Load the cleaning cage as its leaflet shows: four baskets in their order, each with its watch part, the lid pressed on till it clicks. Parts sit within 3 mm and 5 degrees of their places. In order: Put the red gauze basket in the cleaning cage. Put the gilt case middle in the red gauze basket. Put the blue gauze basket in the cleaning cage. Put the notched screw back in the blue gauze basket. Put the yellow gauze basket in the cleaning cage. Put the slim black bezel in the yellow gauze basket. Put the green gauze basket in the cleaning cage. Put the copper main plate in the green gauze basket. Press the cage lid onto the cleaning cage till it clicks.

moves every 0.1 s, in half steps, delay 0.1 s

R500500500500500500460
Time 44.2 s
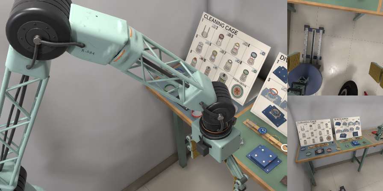C545 R525755407500600500559500419176e438591400

R500506516500492500460
R498512541500476500460
R497522567500466500460
R496526588500466500460
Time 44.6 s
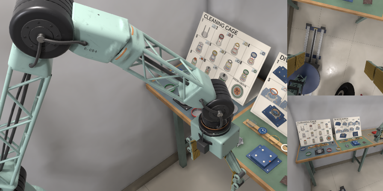C545 R524758415500600500570500429143e439592404

R495530600500466500460
R494530604500466500460
R494532602502464499460
R497532600504464499461
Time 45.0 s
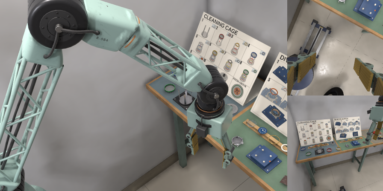C545 R523765437500600498586499450092e443596416

R495530600504466499500
R496530602504466501500
R494530602504466501500
R497532600504466499500
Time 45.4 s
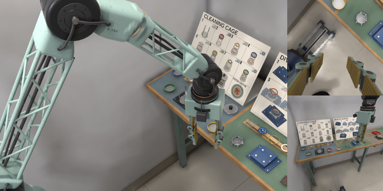C545 R522771459499600498596500473068e446602429

R494532602504466499500
R494532602504464499500
R496532602504464499500
R495530600504466499500
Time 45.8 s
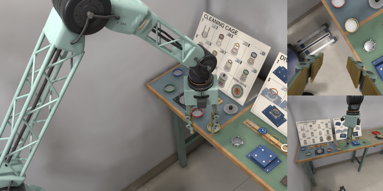C545 R521778480500600498600500500068e449608443

R497530600504466499500
R497532600504466499500
R496532602504466499500
R496530602504464499500
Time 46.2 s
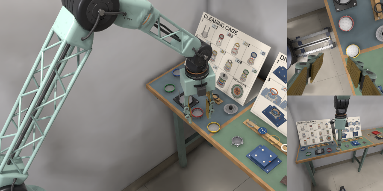C545 R519785502500600499597501525068e451616457

R497530600504464499500
R497530598504466499500
R496526581502466499500
R497518559502466499500
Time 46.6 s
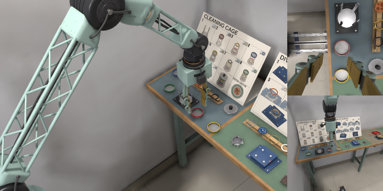C545 R518791522499600498587502550068e452626470

R500510533504474499500
hold
R502500500
hold
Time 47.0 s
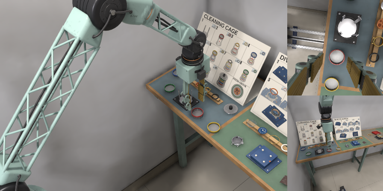C545 R518792527500600499580501560068e452627472

hold
hold
R504526499
R509554498
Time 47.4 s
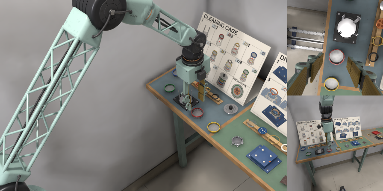C545 R518794527500600500580500559068e453628472

R511570499
R508562500
R504546501
R500532500
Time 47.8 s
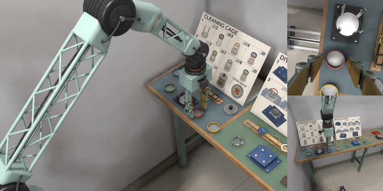C545 R520807527499600499581501559068e458637476

R498514500
hold
hold
hold
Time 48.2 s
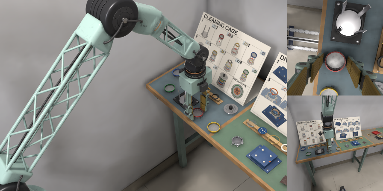C545 R520809527500600500581500559068e458637476

R502500500500500500483
hold
hold
hold
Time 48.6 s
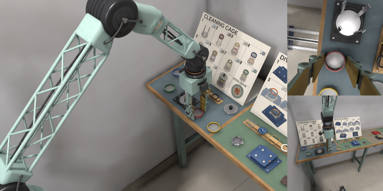C545 R520809527500600500581500559055e459637476

R500500500500500500492
hold
R500496500
R498474500
R497448503
R492424516
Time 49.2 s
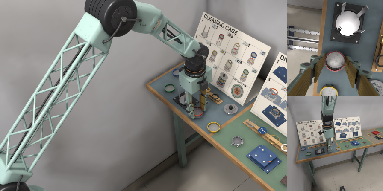C545 R520803527500600500581500559055e456634475

R485418533
R477418550
R472430561
R466464574
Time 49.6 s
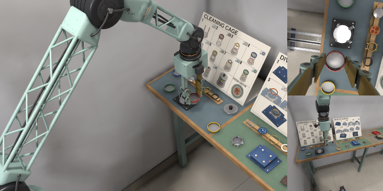C545 R516786536500600500581500559055e448626476

R463498579
R470516567
R480512544
R490504522
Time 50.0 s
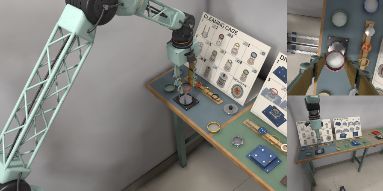C545 R509787550500600498581501559055e444630484

hold
hold
hold
R500514500
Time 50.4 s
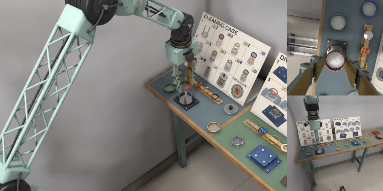C545 R509787551500600500581500559055e444630484

R500530500
R500546500
R500554500
R500558500
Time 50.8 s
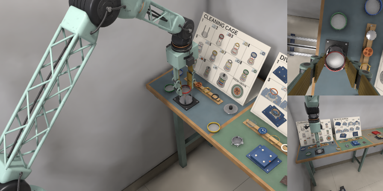C545 R509796551499600499581501559055e447635487

R500560500
R500548500
R500532500
R499514498
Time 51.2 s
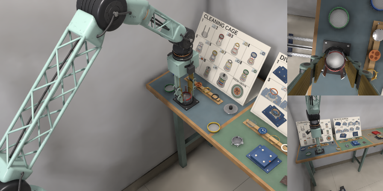C545 R509806551499600499581501559055e450641489

R500504500
hold
hold
R500500500
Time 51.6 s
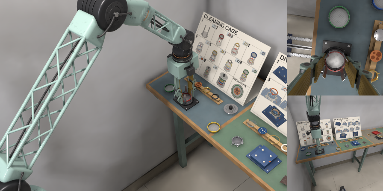C545 R509807551500600500581500559055e450641489

R500500500500500500510
R500500500500500500509
hold
hold
R500496500
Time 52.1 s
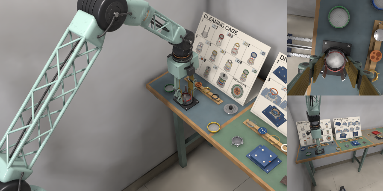C545 R509807551500600500581500559064e450641489

R500472500
R500440500
R500410500
R506400501
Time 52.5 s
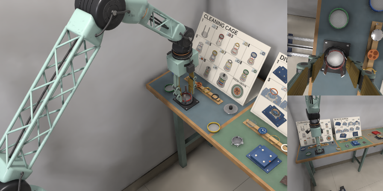C545 R509798551500600500581500559064e446634486

R530412512
R558438523
R585484532
R592522536
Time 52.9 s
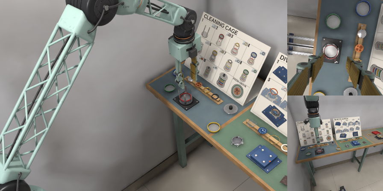C545 R517781554500600500580500559064e449635485

R582562534
R561584526
R543578517
R528556511
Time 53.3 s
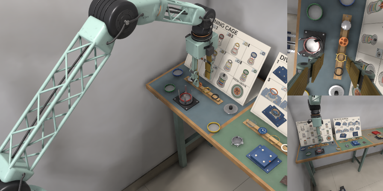C545 R532794560498600498580503559064e460654491

R513526505
R504510501
R500502500
hold
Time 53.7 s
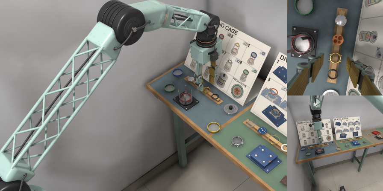C545 R535799561499600499581501559064e461656491

R500506500500500498492
R500522500
R500536498
R500538498
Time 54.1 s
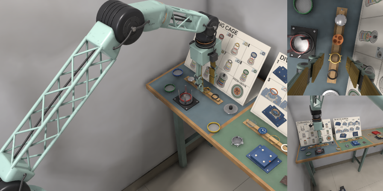C545 R535801561500600500581500559056e461658492

R500526500
hold
R500502500
R500500500
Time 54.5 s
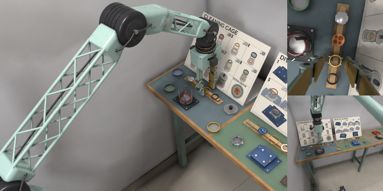C545 R535806561500600500581500559056e462659493

hold
hold
hold
R500498500500500500479
hold
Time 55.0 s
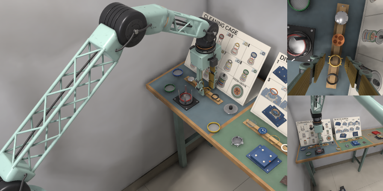C545 R535806561500600500581500559056e462659493

hold
hold
hold
hold
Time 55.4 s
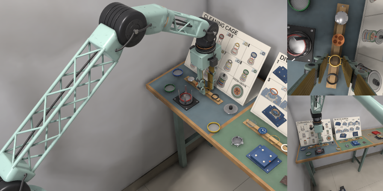C545 R535806561500600500581500559040e462659492

R498488500500500500492
R497464497
R485436494
R470420488
R453426482
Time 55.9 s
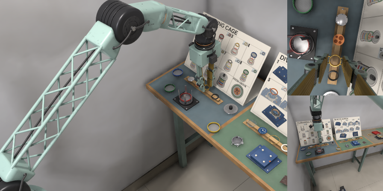C545 R533797560501600500581499559040e458649489

R440444476
R429472471
R418496466
R421506469
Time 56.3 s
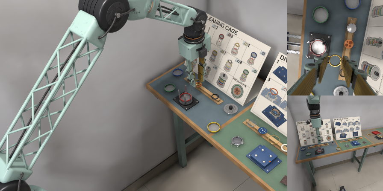C545 R520787555502600501581498559040e448634485

R440508478
R466504487
R487504493
hold
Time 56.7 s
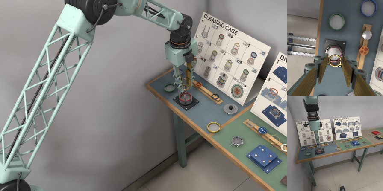C545 R509788551501600500580499559040e444630484

hold
hold
R500512500
R500524500
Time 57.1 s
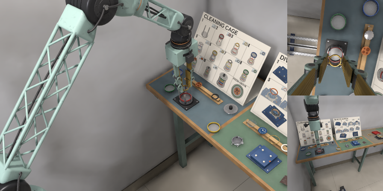C545 R509788551500600500581500559040e445631484

R500536502
R500538500
R502542500
R500546500
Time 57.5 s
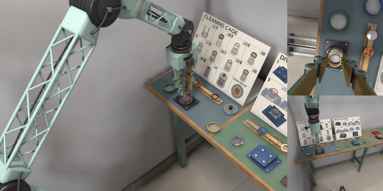C545 R509796551500600499581501559040e447635487

R500538500
R500524500
hold
R500504500
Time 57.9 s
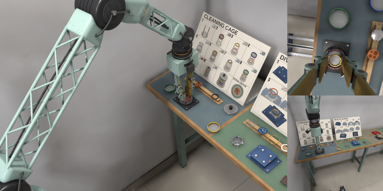C545 R509803551500600500581500559040e448638488

hold
hold
R500500500500500500527
hold
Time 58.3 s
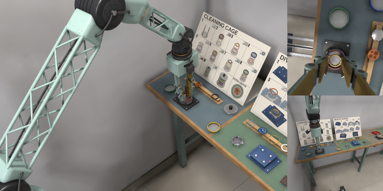C545 R509803551500600500581500559040e448638488

hold
hold
hold
hold
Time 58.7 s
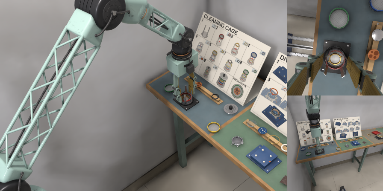C545 R509803551500600500581500559067e448638488

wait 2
R500476500
R500448500
R500422502
R500418508501500502500
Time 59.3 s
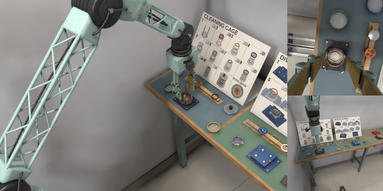C545 R509794551501600500581499559067e446633486

R495434534
R491458560501500502500
R488490586
R488508596501500502500
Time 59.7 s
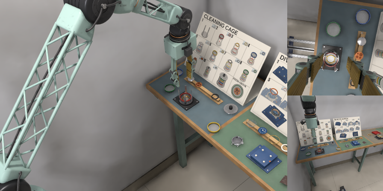C545 R507783562499600501581500559067e442632488

R489528598
R488542594503500503500
R489550592
R487552590506500501500
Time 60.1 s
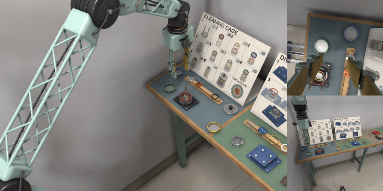C545 R505790582497600501581502559067e443647501

R488550588
R489548582506500500500
R491540566508500500500
R495526544
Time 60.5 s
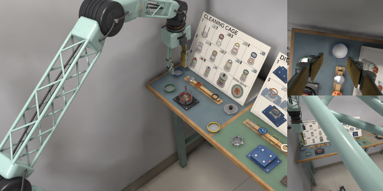C545 R502800599496600503581502559067e443662511

R498512522
hold
hold
hold
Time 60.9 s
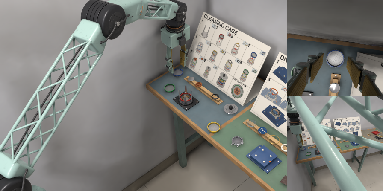C545 R502801602496600505581500559067e443664512

R500524500
R502542499
R502546499
R500528498
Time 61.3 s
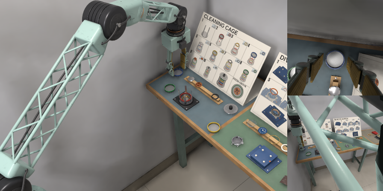C545 R502808601496600505581500559067e444667513

R500512500
hold
R500500500
hold
R500500500498498500483
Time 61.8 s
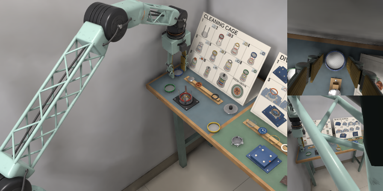C545 R502810601496600505581500559067e444668513

hold
R500500500500500500500
R500500500
R500500500500500500492
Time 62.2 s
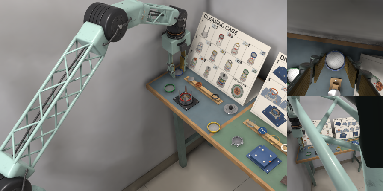C545 R502809601496600505580500559055e444668514

hold
R500496500
R500476500
R500450498
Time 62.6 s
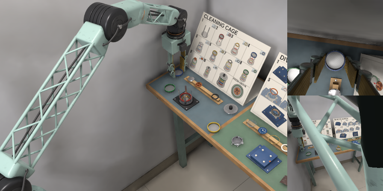C545 R502809601496600505580500560055e444667513

R501430480
R505428458
R509442432
R512460412
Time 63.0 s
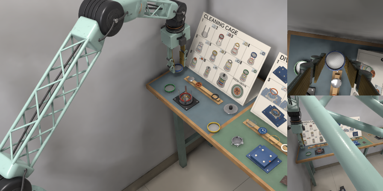C545 R503795595497600506580499560055e442653506

R513474402
R511474400
R513478400
R513486402
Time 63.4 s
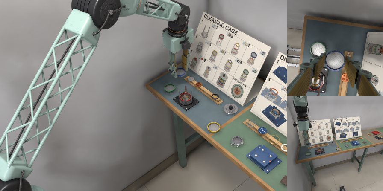C545 R506789575497600507580498559055e444638493

R513494402
R513498408
R510500428
R506500452
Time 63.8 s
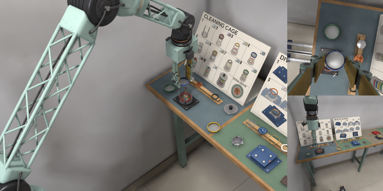C545 R508787555497600506580499560055e446630482

R504500478
hold
R500500502
hold
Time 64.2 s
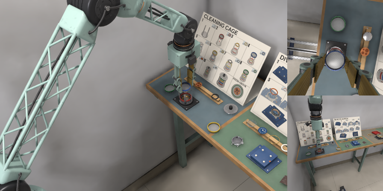C545 R509787550496600505580500560055e446630481

R500502500
R500512500
R500524500
R500534500
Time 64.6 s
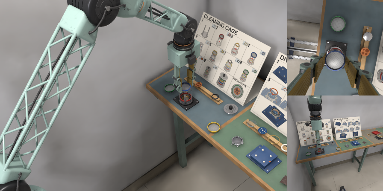C545 R509789550496600504580500560055e447631482

R500538500
R500544500
R500546500
R500536500
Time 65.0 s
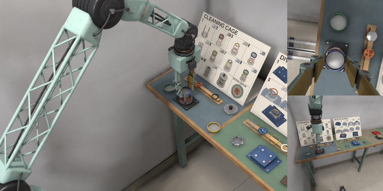C545 R509798550496600504580501560055e450636485

R500524500
hold
hold
hold
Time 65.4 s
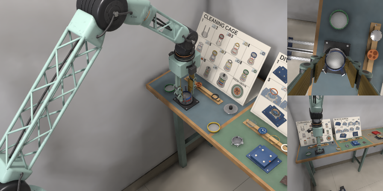C545 R509802550496600505580500560055e450637486

R500500500500500500510
R500500500500500500509
hold
hold
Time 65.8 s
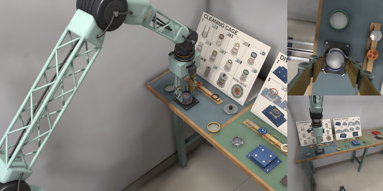C545 R509802550496600505580500560064e450637486

R500496500
R500472500
R500444500
R501420504
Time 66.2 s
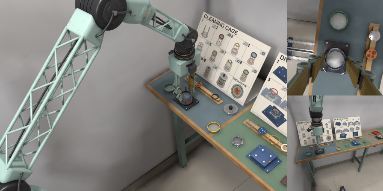C545 R509796550497600505580500560064e449634484

R503418513498500500500
R513442547496500499500
R521480578496500499500
R525526595496500499500
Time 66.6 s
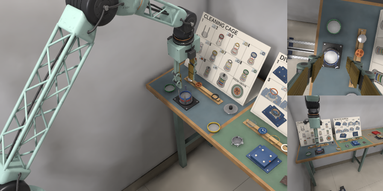C545 R511784559498600504580500559064e446633486

R525550595496500499500
R524564593499500498500
R521566586499500496500
R516554566
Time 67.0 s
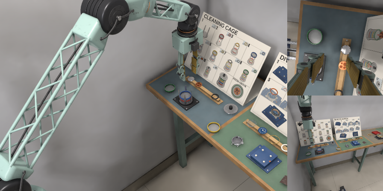C545 R516795579497600500580502559064e450654500

R511538546501500494500
R509520523
hold
hold
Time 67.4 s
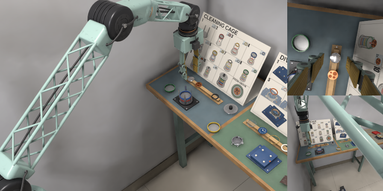C545 R518800585499600499580501559064e451662505

hold
R500522500500500500485
R500540498500500500500
R502542499
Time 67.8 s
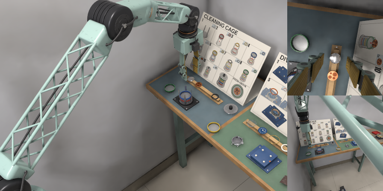C545 R518804585500600499580501559064e451663505

R500524498
R500510500
hold
hold
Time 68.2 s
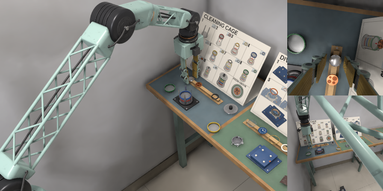C545 R518807584500600500580500559049e452665506

hold
hold
hold
R500500500500500500481
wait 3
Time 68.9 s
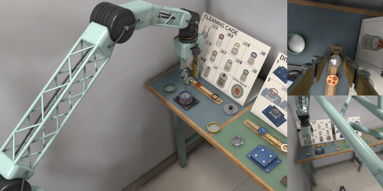C545 R518807584500600500580500559043e452665506

hold
hold
R499486496
R498462491500500500495
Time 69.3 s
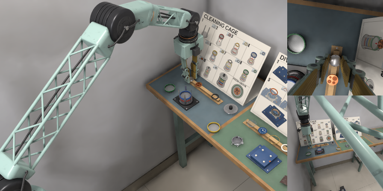C545 R518807584500600500580500559033e451664506

R492440473
R485432447
R480434425
R476436415
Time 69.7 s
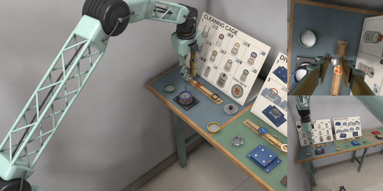C545 R515793574501600501580498559033e448647497

R475454411
R474482409
R478502418
R483510438
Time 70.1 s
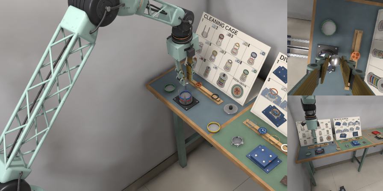C545 R510788555501600502580498559033e444632486

R489506464
hold
R500502498
hold
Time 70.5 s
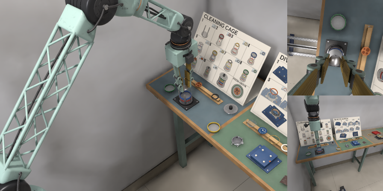C545 R509789551500600500580500559033e444631484

hold
hold
R500514500
R500528500
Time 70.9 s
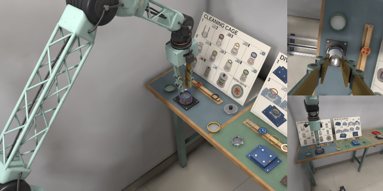C545 R509790551500600500580500559033e445631485

R500540500
R500540500
R500536500
R500526500
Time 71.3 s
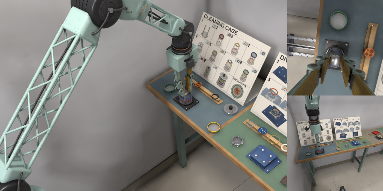C545 R509798551500600500580501559033e447636487

R500512500
hold
hold
R500500500500500500535
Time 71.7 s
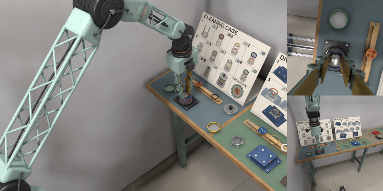C545 R509800551500600500580500559033e448636487

hold
hold
hold
hold
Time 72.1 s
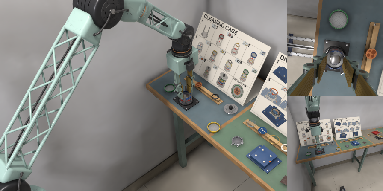C545 R509800551500600500580500559059e448637487

hold
hold
hold
R500476500
R500448498
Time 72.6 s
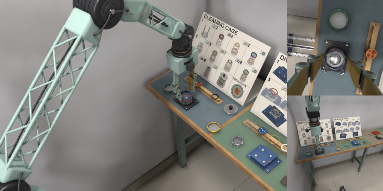C545 R509799551500600500580500559068e447636487

R501424494
R507424487
R522454464
R536492439
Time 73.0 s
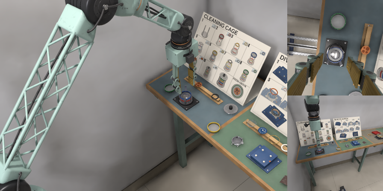C545 R510784549501600500580499559068e444627481

R545524423
R546532419
R546534417
R548536417
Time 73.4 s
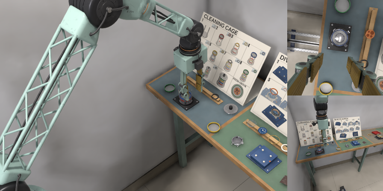C545 R519789532500600501580500559068e452628473

R548536417
R548536419
R547534421
R544530425
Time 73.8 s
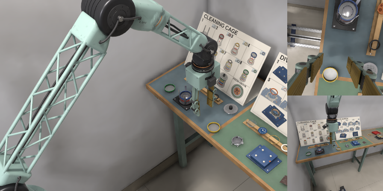C545 R530796515499600501580500559068e461631464

R532526440
R520516462
R508508484
R503502495
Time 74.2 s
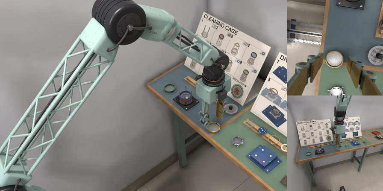C545 R536801504499600501580500559068e466633460

hold
hold
R498522500
R498542500
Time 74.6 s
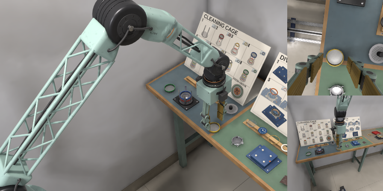C545 R536802504500600500580500559068e466633461

R500544500
R500528500
R500512500
R500506500
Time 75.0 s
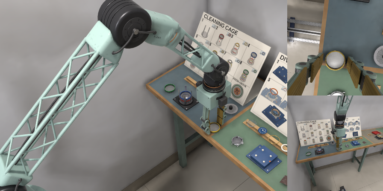C545 R536810503500600500580501559068e469638462

hold
hold
R500498500500500500482
hold
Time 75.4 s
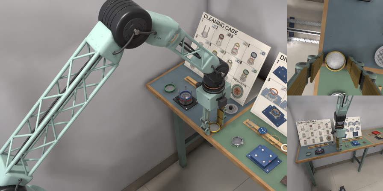C545 R536810503500600500580500559068e469637462

hold
hold
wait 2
R500496500500500500493
R500474500500500500504
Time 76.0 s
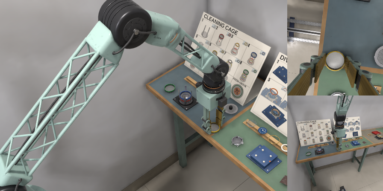C545 R536810503500600500580500559054e469637462

R499448504
R489428520
R477426540
R463438565
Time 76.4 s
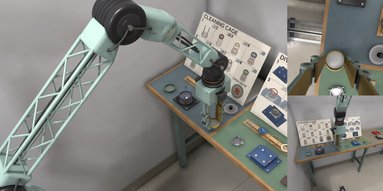C545 R535798506500600501580499559054e462629461

R452458581
R448474588
R450480590
R450486590
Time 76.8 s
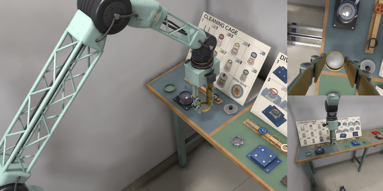C545 R525789523500600499581500559054e453627470

R448496590
R448500590
R451500586
R462500567
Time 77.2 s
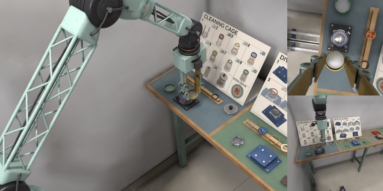C545 R513788542500600499581501559054e446630481

R474500543
R486500521
hold
hold
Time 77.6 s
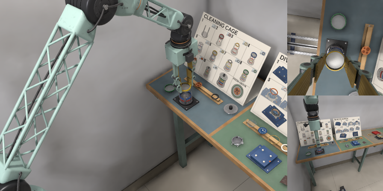C545 R508788551500600499580500559054e444630484

hold
R500514500
R500528500
R500542500
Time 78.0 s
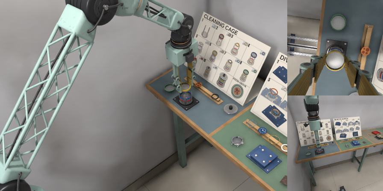C545 R509790551500600500580500559054e445632485

R500544500
R500538500
R500526500
R500512498
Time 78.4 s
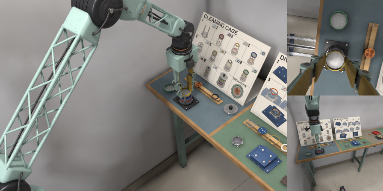C545 R509798551499600499580501559054e447636487

hold
R500502500
hold
R500502500500500500510
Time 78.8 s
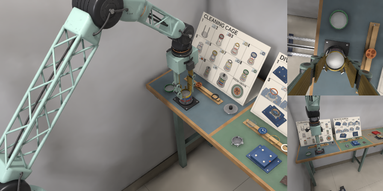C545 R509799551500600500580500559054e447636487

hold
hold
hold
R500494500
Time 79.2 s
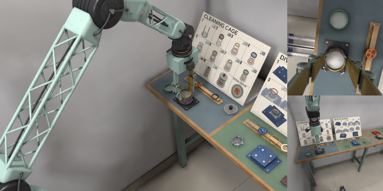C545 R509799551500600500580500559065e447636487

R500470500
R500442500
R506418500
R516414500
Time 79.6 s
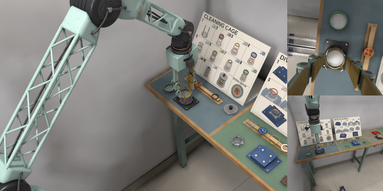C545 R509791551500600500580500559065e444630484

R548450498
R579496498
R596544496
R594562495
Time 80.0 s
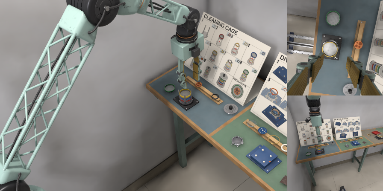C545 R521783550500600500580500559065e452636482

R592568497
R587566498
R569554497
R548538498
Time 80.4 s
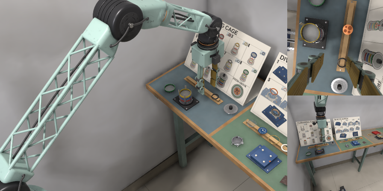C545 R539796550498600499580502559065e465653484

R525520498
hold
hold
hold
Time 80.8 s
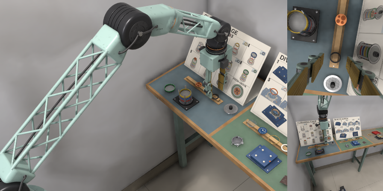C545 R544800549499600500580501559065e466655484

R500520500500500498486
R500538500
R500540500
R500526500
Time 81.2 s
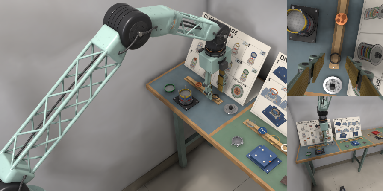C545 R544805549500600500580500559051e467658485

R500510500
hold
hold
hold
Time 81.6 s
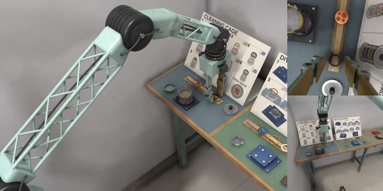C545 R544807549500600500580500559051e468659486

hold
R500500500500500500482
hold
hold
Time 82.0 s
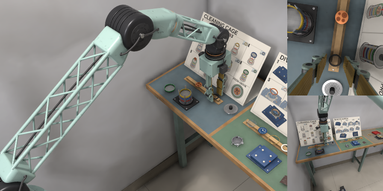C545 R544807549500600500580500559036e468659486

hold
R496486501500500500495
R489462501
R471440501
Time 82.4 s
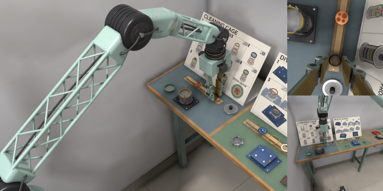C545 R543804549500600500580500559035e466656485

R444434502
R423436503
R414438505
R408456505
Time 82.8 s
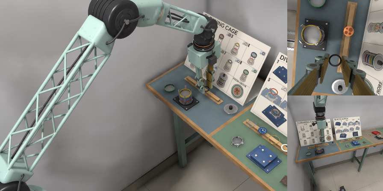C545 R528790550502600501580498559035e455639483

R404482504
R415504503
R437508502
R463506501
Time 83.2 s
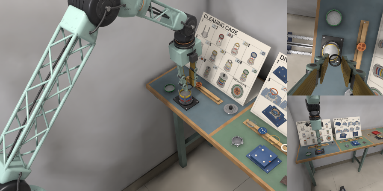C545 R510788550502600500580498559035e445630484

R485506500
hold
hold
hold
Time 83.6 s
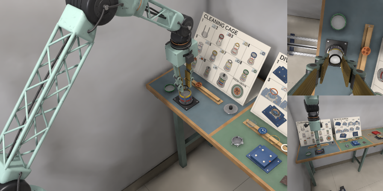C545 R509789551500600500580500559035e445631484

R500510500
R500520500
R500528500
R500528500
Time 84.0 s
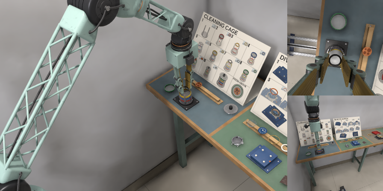C545 R509792551500600500580500559035e446633485

R500522500
R500516500
R500508500
hold
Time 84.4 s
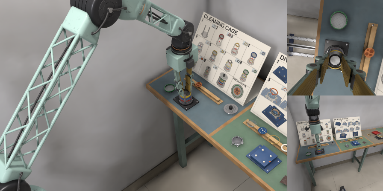C545 R509796551500600500580500559035e447634486

hold
hold
R500500500500500500532
hold
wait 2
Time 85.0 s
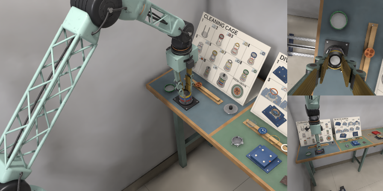C545 R509796551500600500580500559046e447634486

hold
hold
hold
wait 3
R500472500
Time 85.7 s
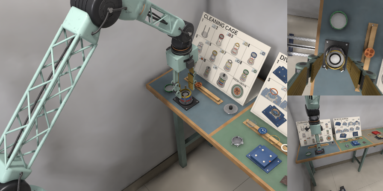C545 R509796551500600500580500559067e447634486

R497446503
R485436519
R470456538
R454502556
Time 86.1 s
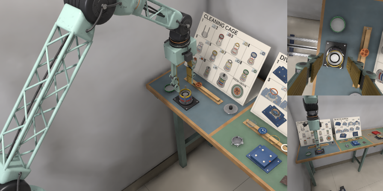C545 R506785554500600501580500559067e442629485

R446544567
R444570572
R446568567
R455550553
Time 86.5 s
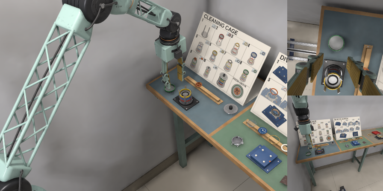C545 R494796569500600499580501559067e438638497

R470536536
R485518517
hold
hold
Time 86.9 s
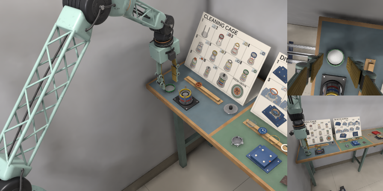C545 R490801573500600499580500559067e436641501

R500500500
R500504502
R500522500
R500540498
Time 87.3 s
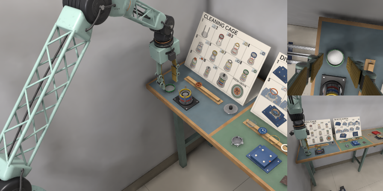C545 R490803574500600500580500559067e437642501

R500544498
R500530500
R500514500
hold
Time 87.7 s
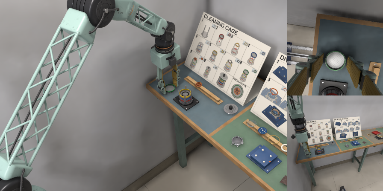C545 R490810573500600500580500559067e438646503

hold
hold
R500500500500500500483
hold
hold
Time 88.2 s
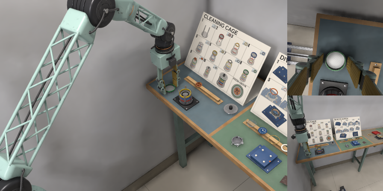C545 R490810573500600500580500559062e438646503

hold
R502494500
R502472500
R503446497500500500493
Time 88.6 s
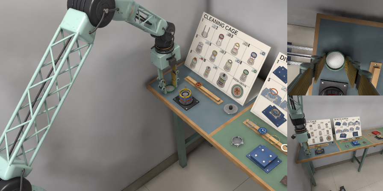C545 R490809573500600500580500559054e438644503

R513422481500500500504
R527414466
R539412452
R546426444
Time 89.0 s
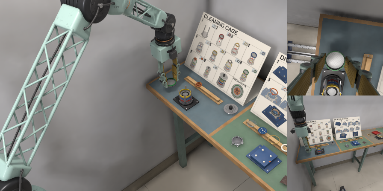C545 R494792568501600501580499560054e437633493

R552466433
R558504428
R550520441
R533512459
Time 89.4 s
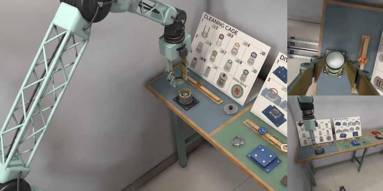C545 R506787555499600501580500560054e443630485

R516506479
hold
hold
hold
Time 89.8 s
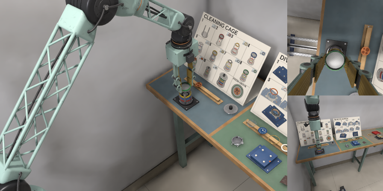C545 R509788551500600500580500559054e444630484

R500510500
R500522500
R500530500
R500528500
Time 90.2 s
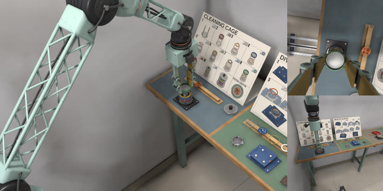C545 R509791551500600500580500559054e445632485

R500522500
R500516500
R500510498
hold
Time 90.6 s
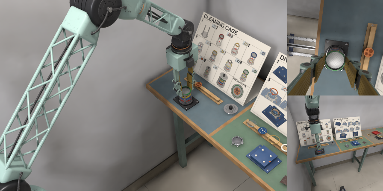C545 R509795551500600500580500559054e446634486

hold
hold
R500502500500500500510
R500502500500500500509
hold
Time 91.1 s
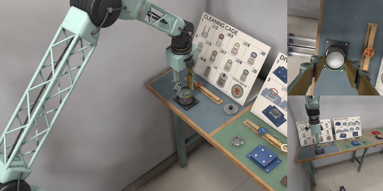C545 R509795550500600500580500559054e446634486

hold
hold
hold
R500486502
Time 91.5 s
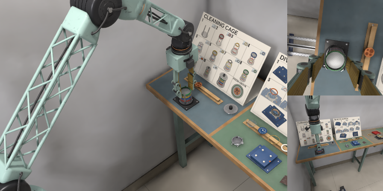C545 R509796550500600500580500559064e446634486

R500464502
R509446513
R527444532
R544460555
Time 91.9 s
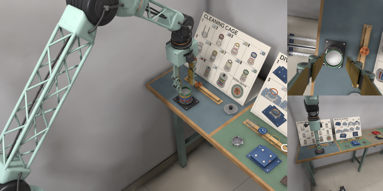C545 R511786554500600501580499559064e445631485

R554482570
R556506570
R549528560
R536548544
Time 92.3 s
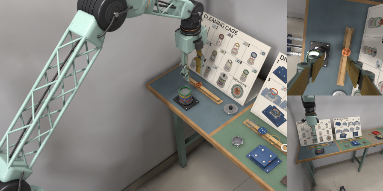C545 R522785567499600499580502559064e451646492

R525568533
R517570523
R511556515
R506532508
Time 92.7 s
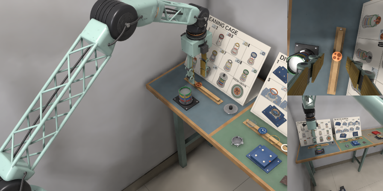C545 R526798572499600499580502559064e456658498

R503516505
hold
hold
hold
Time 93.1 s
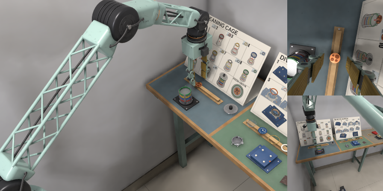C545 R527800573500600500580500559064e456658498

R500520498500500500485
R500536498
R500538498
R500524500
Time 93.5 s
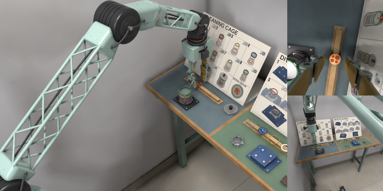C545 R527805573499600500580501559049e457661499

R500510500
hold
hold
R500500500
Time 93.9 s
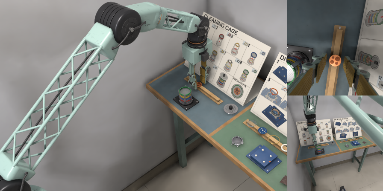C545 R527807573500600500580500559049e457662499

hold
hold
R500500500500500500482
hold
hold
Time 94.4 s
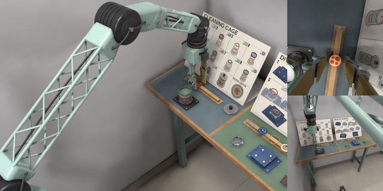C545 R527807573500600500580500559043e457662499

hold
R500500500500500500495
hold
R499486498
R497464495
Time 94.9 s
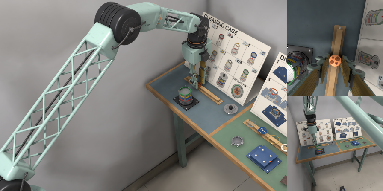C545 R527806573500600500580500559033e457661499

R487440486
R474426471
R464422456
R460428448
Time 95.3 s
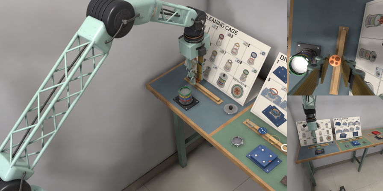C545 R522792567501600501580498559033e451646493

R453456442
R447492435
R449514439
R464514456
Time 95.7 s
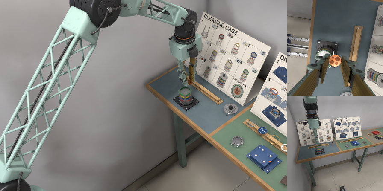C545 R511788554501600501580498559033e445632485

R480506474
R493504488
hold
hold
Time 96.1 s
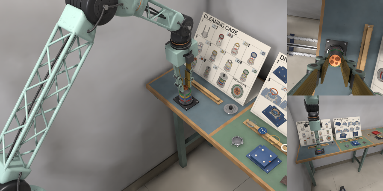C545 R509789551500600500580500559033e444631484

hold
R500510500
R500518500
R500520500
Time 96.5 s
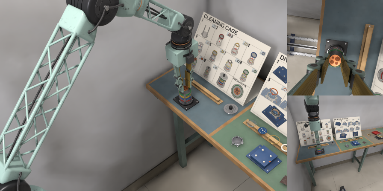C545 R509791551500600500580500559033e445632485

R500514500
R500508500
hold
hold
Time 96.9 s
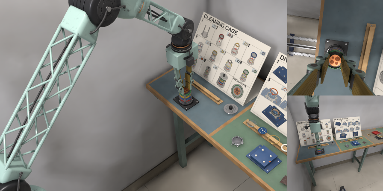C545 R509793551500600500580500559033e446633485

hold
R500500500500500500535
hold
hold
hold
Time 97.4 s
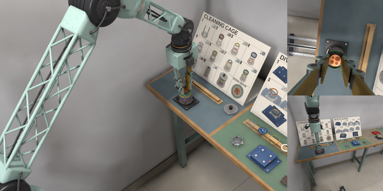C545 R509793551500600500580500559043e446633485

hold
hold
hold
hold
R504476499500500500463
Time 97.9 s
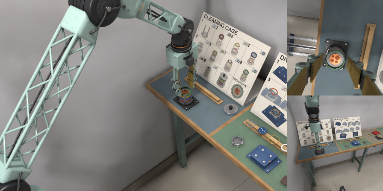C545 R509793551500600500580500559068e446633485

R514456495
R541452484
R569470472
R585500466
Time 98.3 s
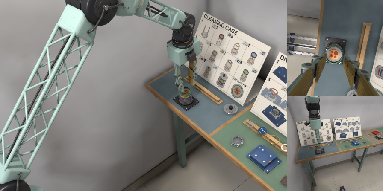C545 R515785548500600500580500560036e448631481

R588522465
R588538465
R588538463
R588536465
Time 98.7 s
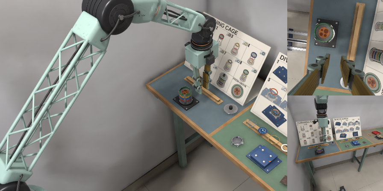C545 R533789541498600500580501560031e460640478

R587538467
R585536466
R581534467
R562526475
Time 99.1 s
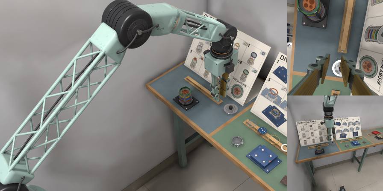C545 R551796533498600500580502559031e472652474

R543518484
R520508493
hold
hold
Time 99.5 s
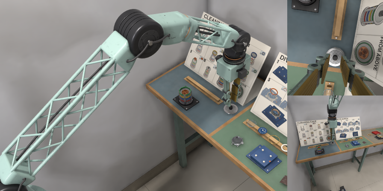C545 R559799530499600500580501559031e475656473

hold
R500518500
R500532498
R500540498
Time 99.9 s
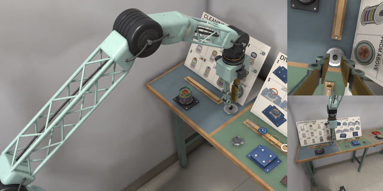C545 R559802530500600500580500559031e476657474

R500534500
R500526502
R500518500
R500508500
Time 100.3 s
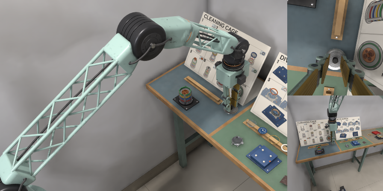C545 R559809530500600500580501559031e477661475

hold
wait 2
R500500500500500500478
hold
hold
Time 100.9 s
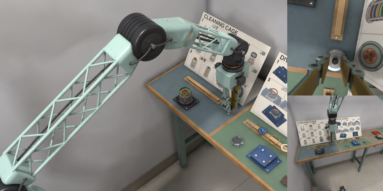C545 R559809530500600500580500559031e477661475

hold
hold
hold
R500486500
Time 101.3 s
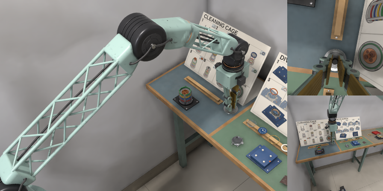C545 R559809530500600500580500559015e477661475

R500462500
R488436505
R468424512
R441432522
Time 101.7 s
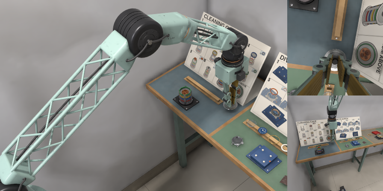C545 R556798532500600501580499559015e473652473

R421452533
R409470539
R405476540
R406478538
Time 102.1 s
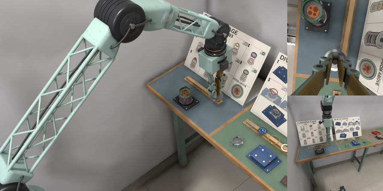C545 R538790539501600500580499559015e460640477

R403482539
R405490540
R406496538
R419500533
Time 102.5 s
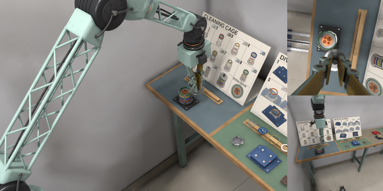C545 R517787547501600500580499559015e448632482

R442500524
R465500514
hold
hold
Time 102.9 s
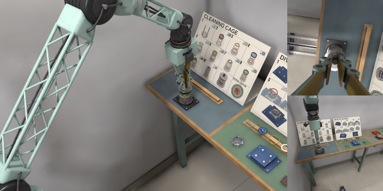C545 R509787551501600500580500560015e444630484

hold
R500500500
hold
R500508500
R500518500
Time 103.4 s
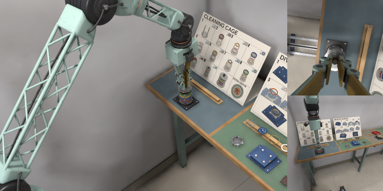C545 R509787551500600500580500559015e444630484

R500522500
R500516500
R500512500
R500514500
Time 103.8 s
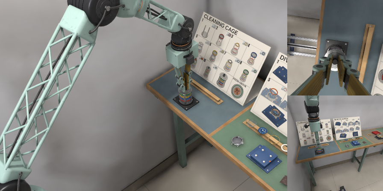C545 R509791551500600500580500559015e445632485

R500520500
R500522500
R498520500
hold
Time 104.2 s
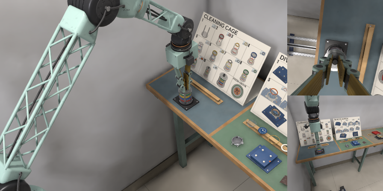C545 R509792551500600500580500559015e445632485

hold
R500512500
R500504500
R500498500
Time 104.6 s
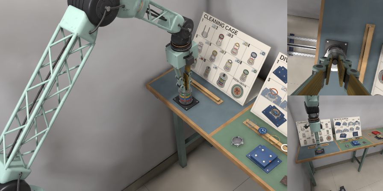C545 R509792551500600500580500559015e445632485

R500492500
R500490500
hold
hold
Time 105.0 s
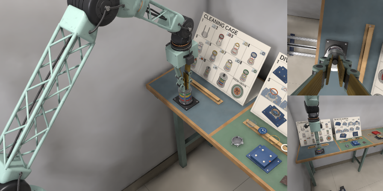C545 R509790551500600500580500559015e445632485

hold
R500500500
R500504500
R500506500
R500504500
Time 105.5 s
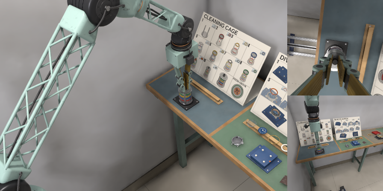C545 R509791551500600500580500559015e445632485

hold
hold
R500502500500500500531
hold
hold
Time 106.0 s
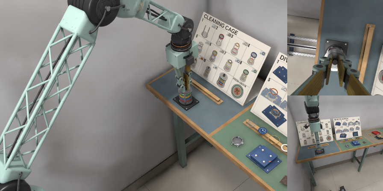C545 R509792551500600500580500559015e445632485

hold
hold
hold
R498490500
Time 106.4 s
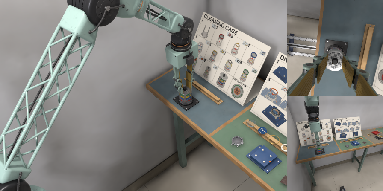C545 R509791551500600500580500559045e445632485

R498462500
R495430497
R490408491
R476404481
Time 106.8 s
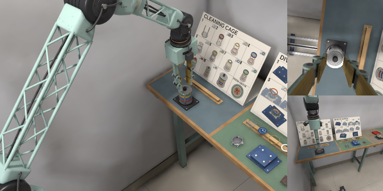C545 R508781550500600500580500559046e441624481

R460410471
R457426468
R465446475
R479470484
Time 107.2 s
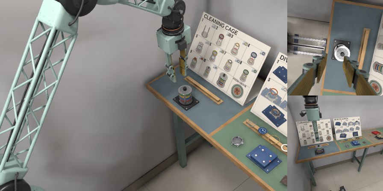C545 R500763544501600501580498559046e431611472

hold
hold
hold
hold
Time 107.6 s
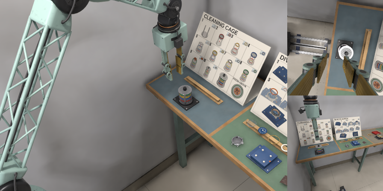C545 R499761543500600500580500559046e431611472

hold
hold
hold
hold
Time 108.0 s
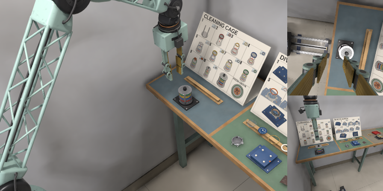C545 R499761543500600500580500559046e431611472

hold
hold
hold
hold
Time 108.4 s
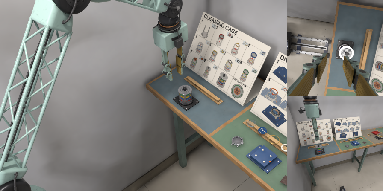C545 R499761543500600500580500559046e431611472

hold
hold
hold
hold
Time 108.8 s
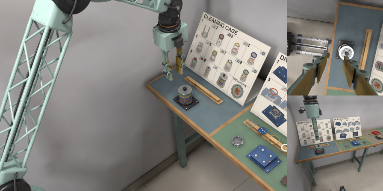C545 R499761543500600500580500559046e431611472

done
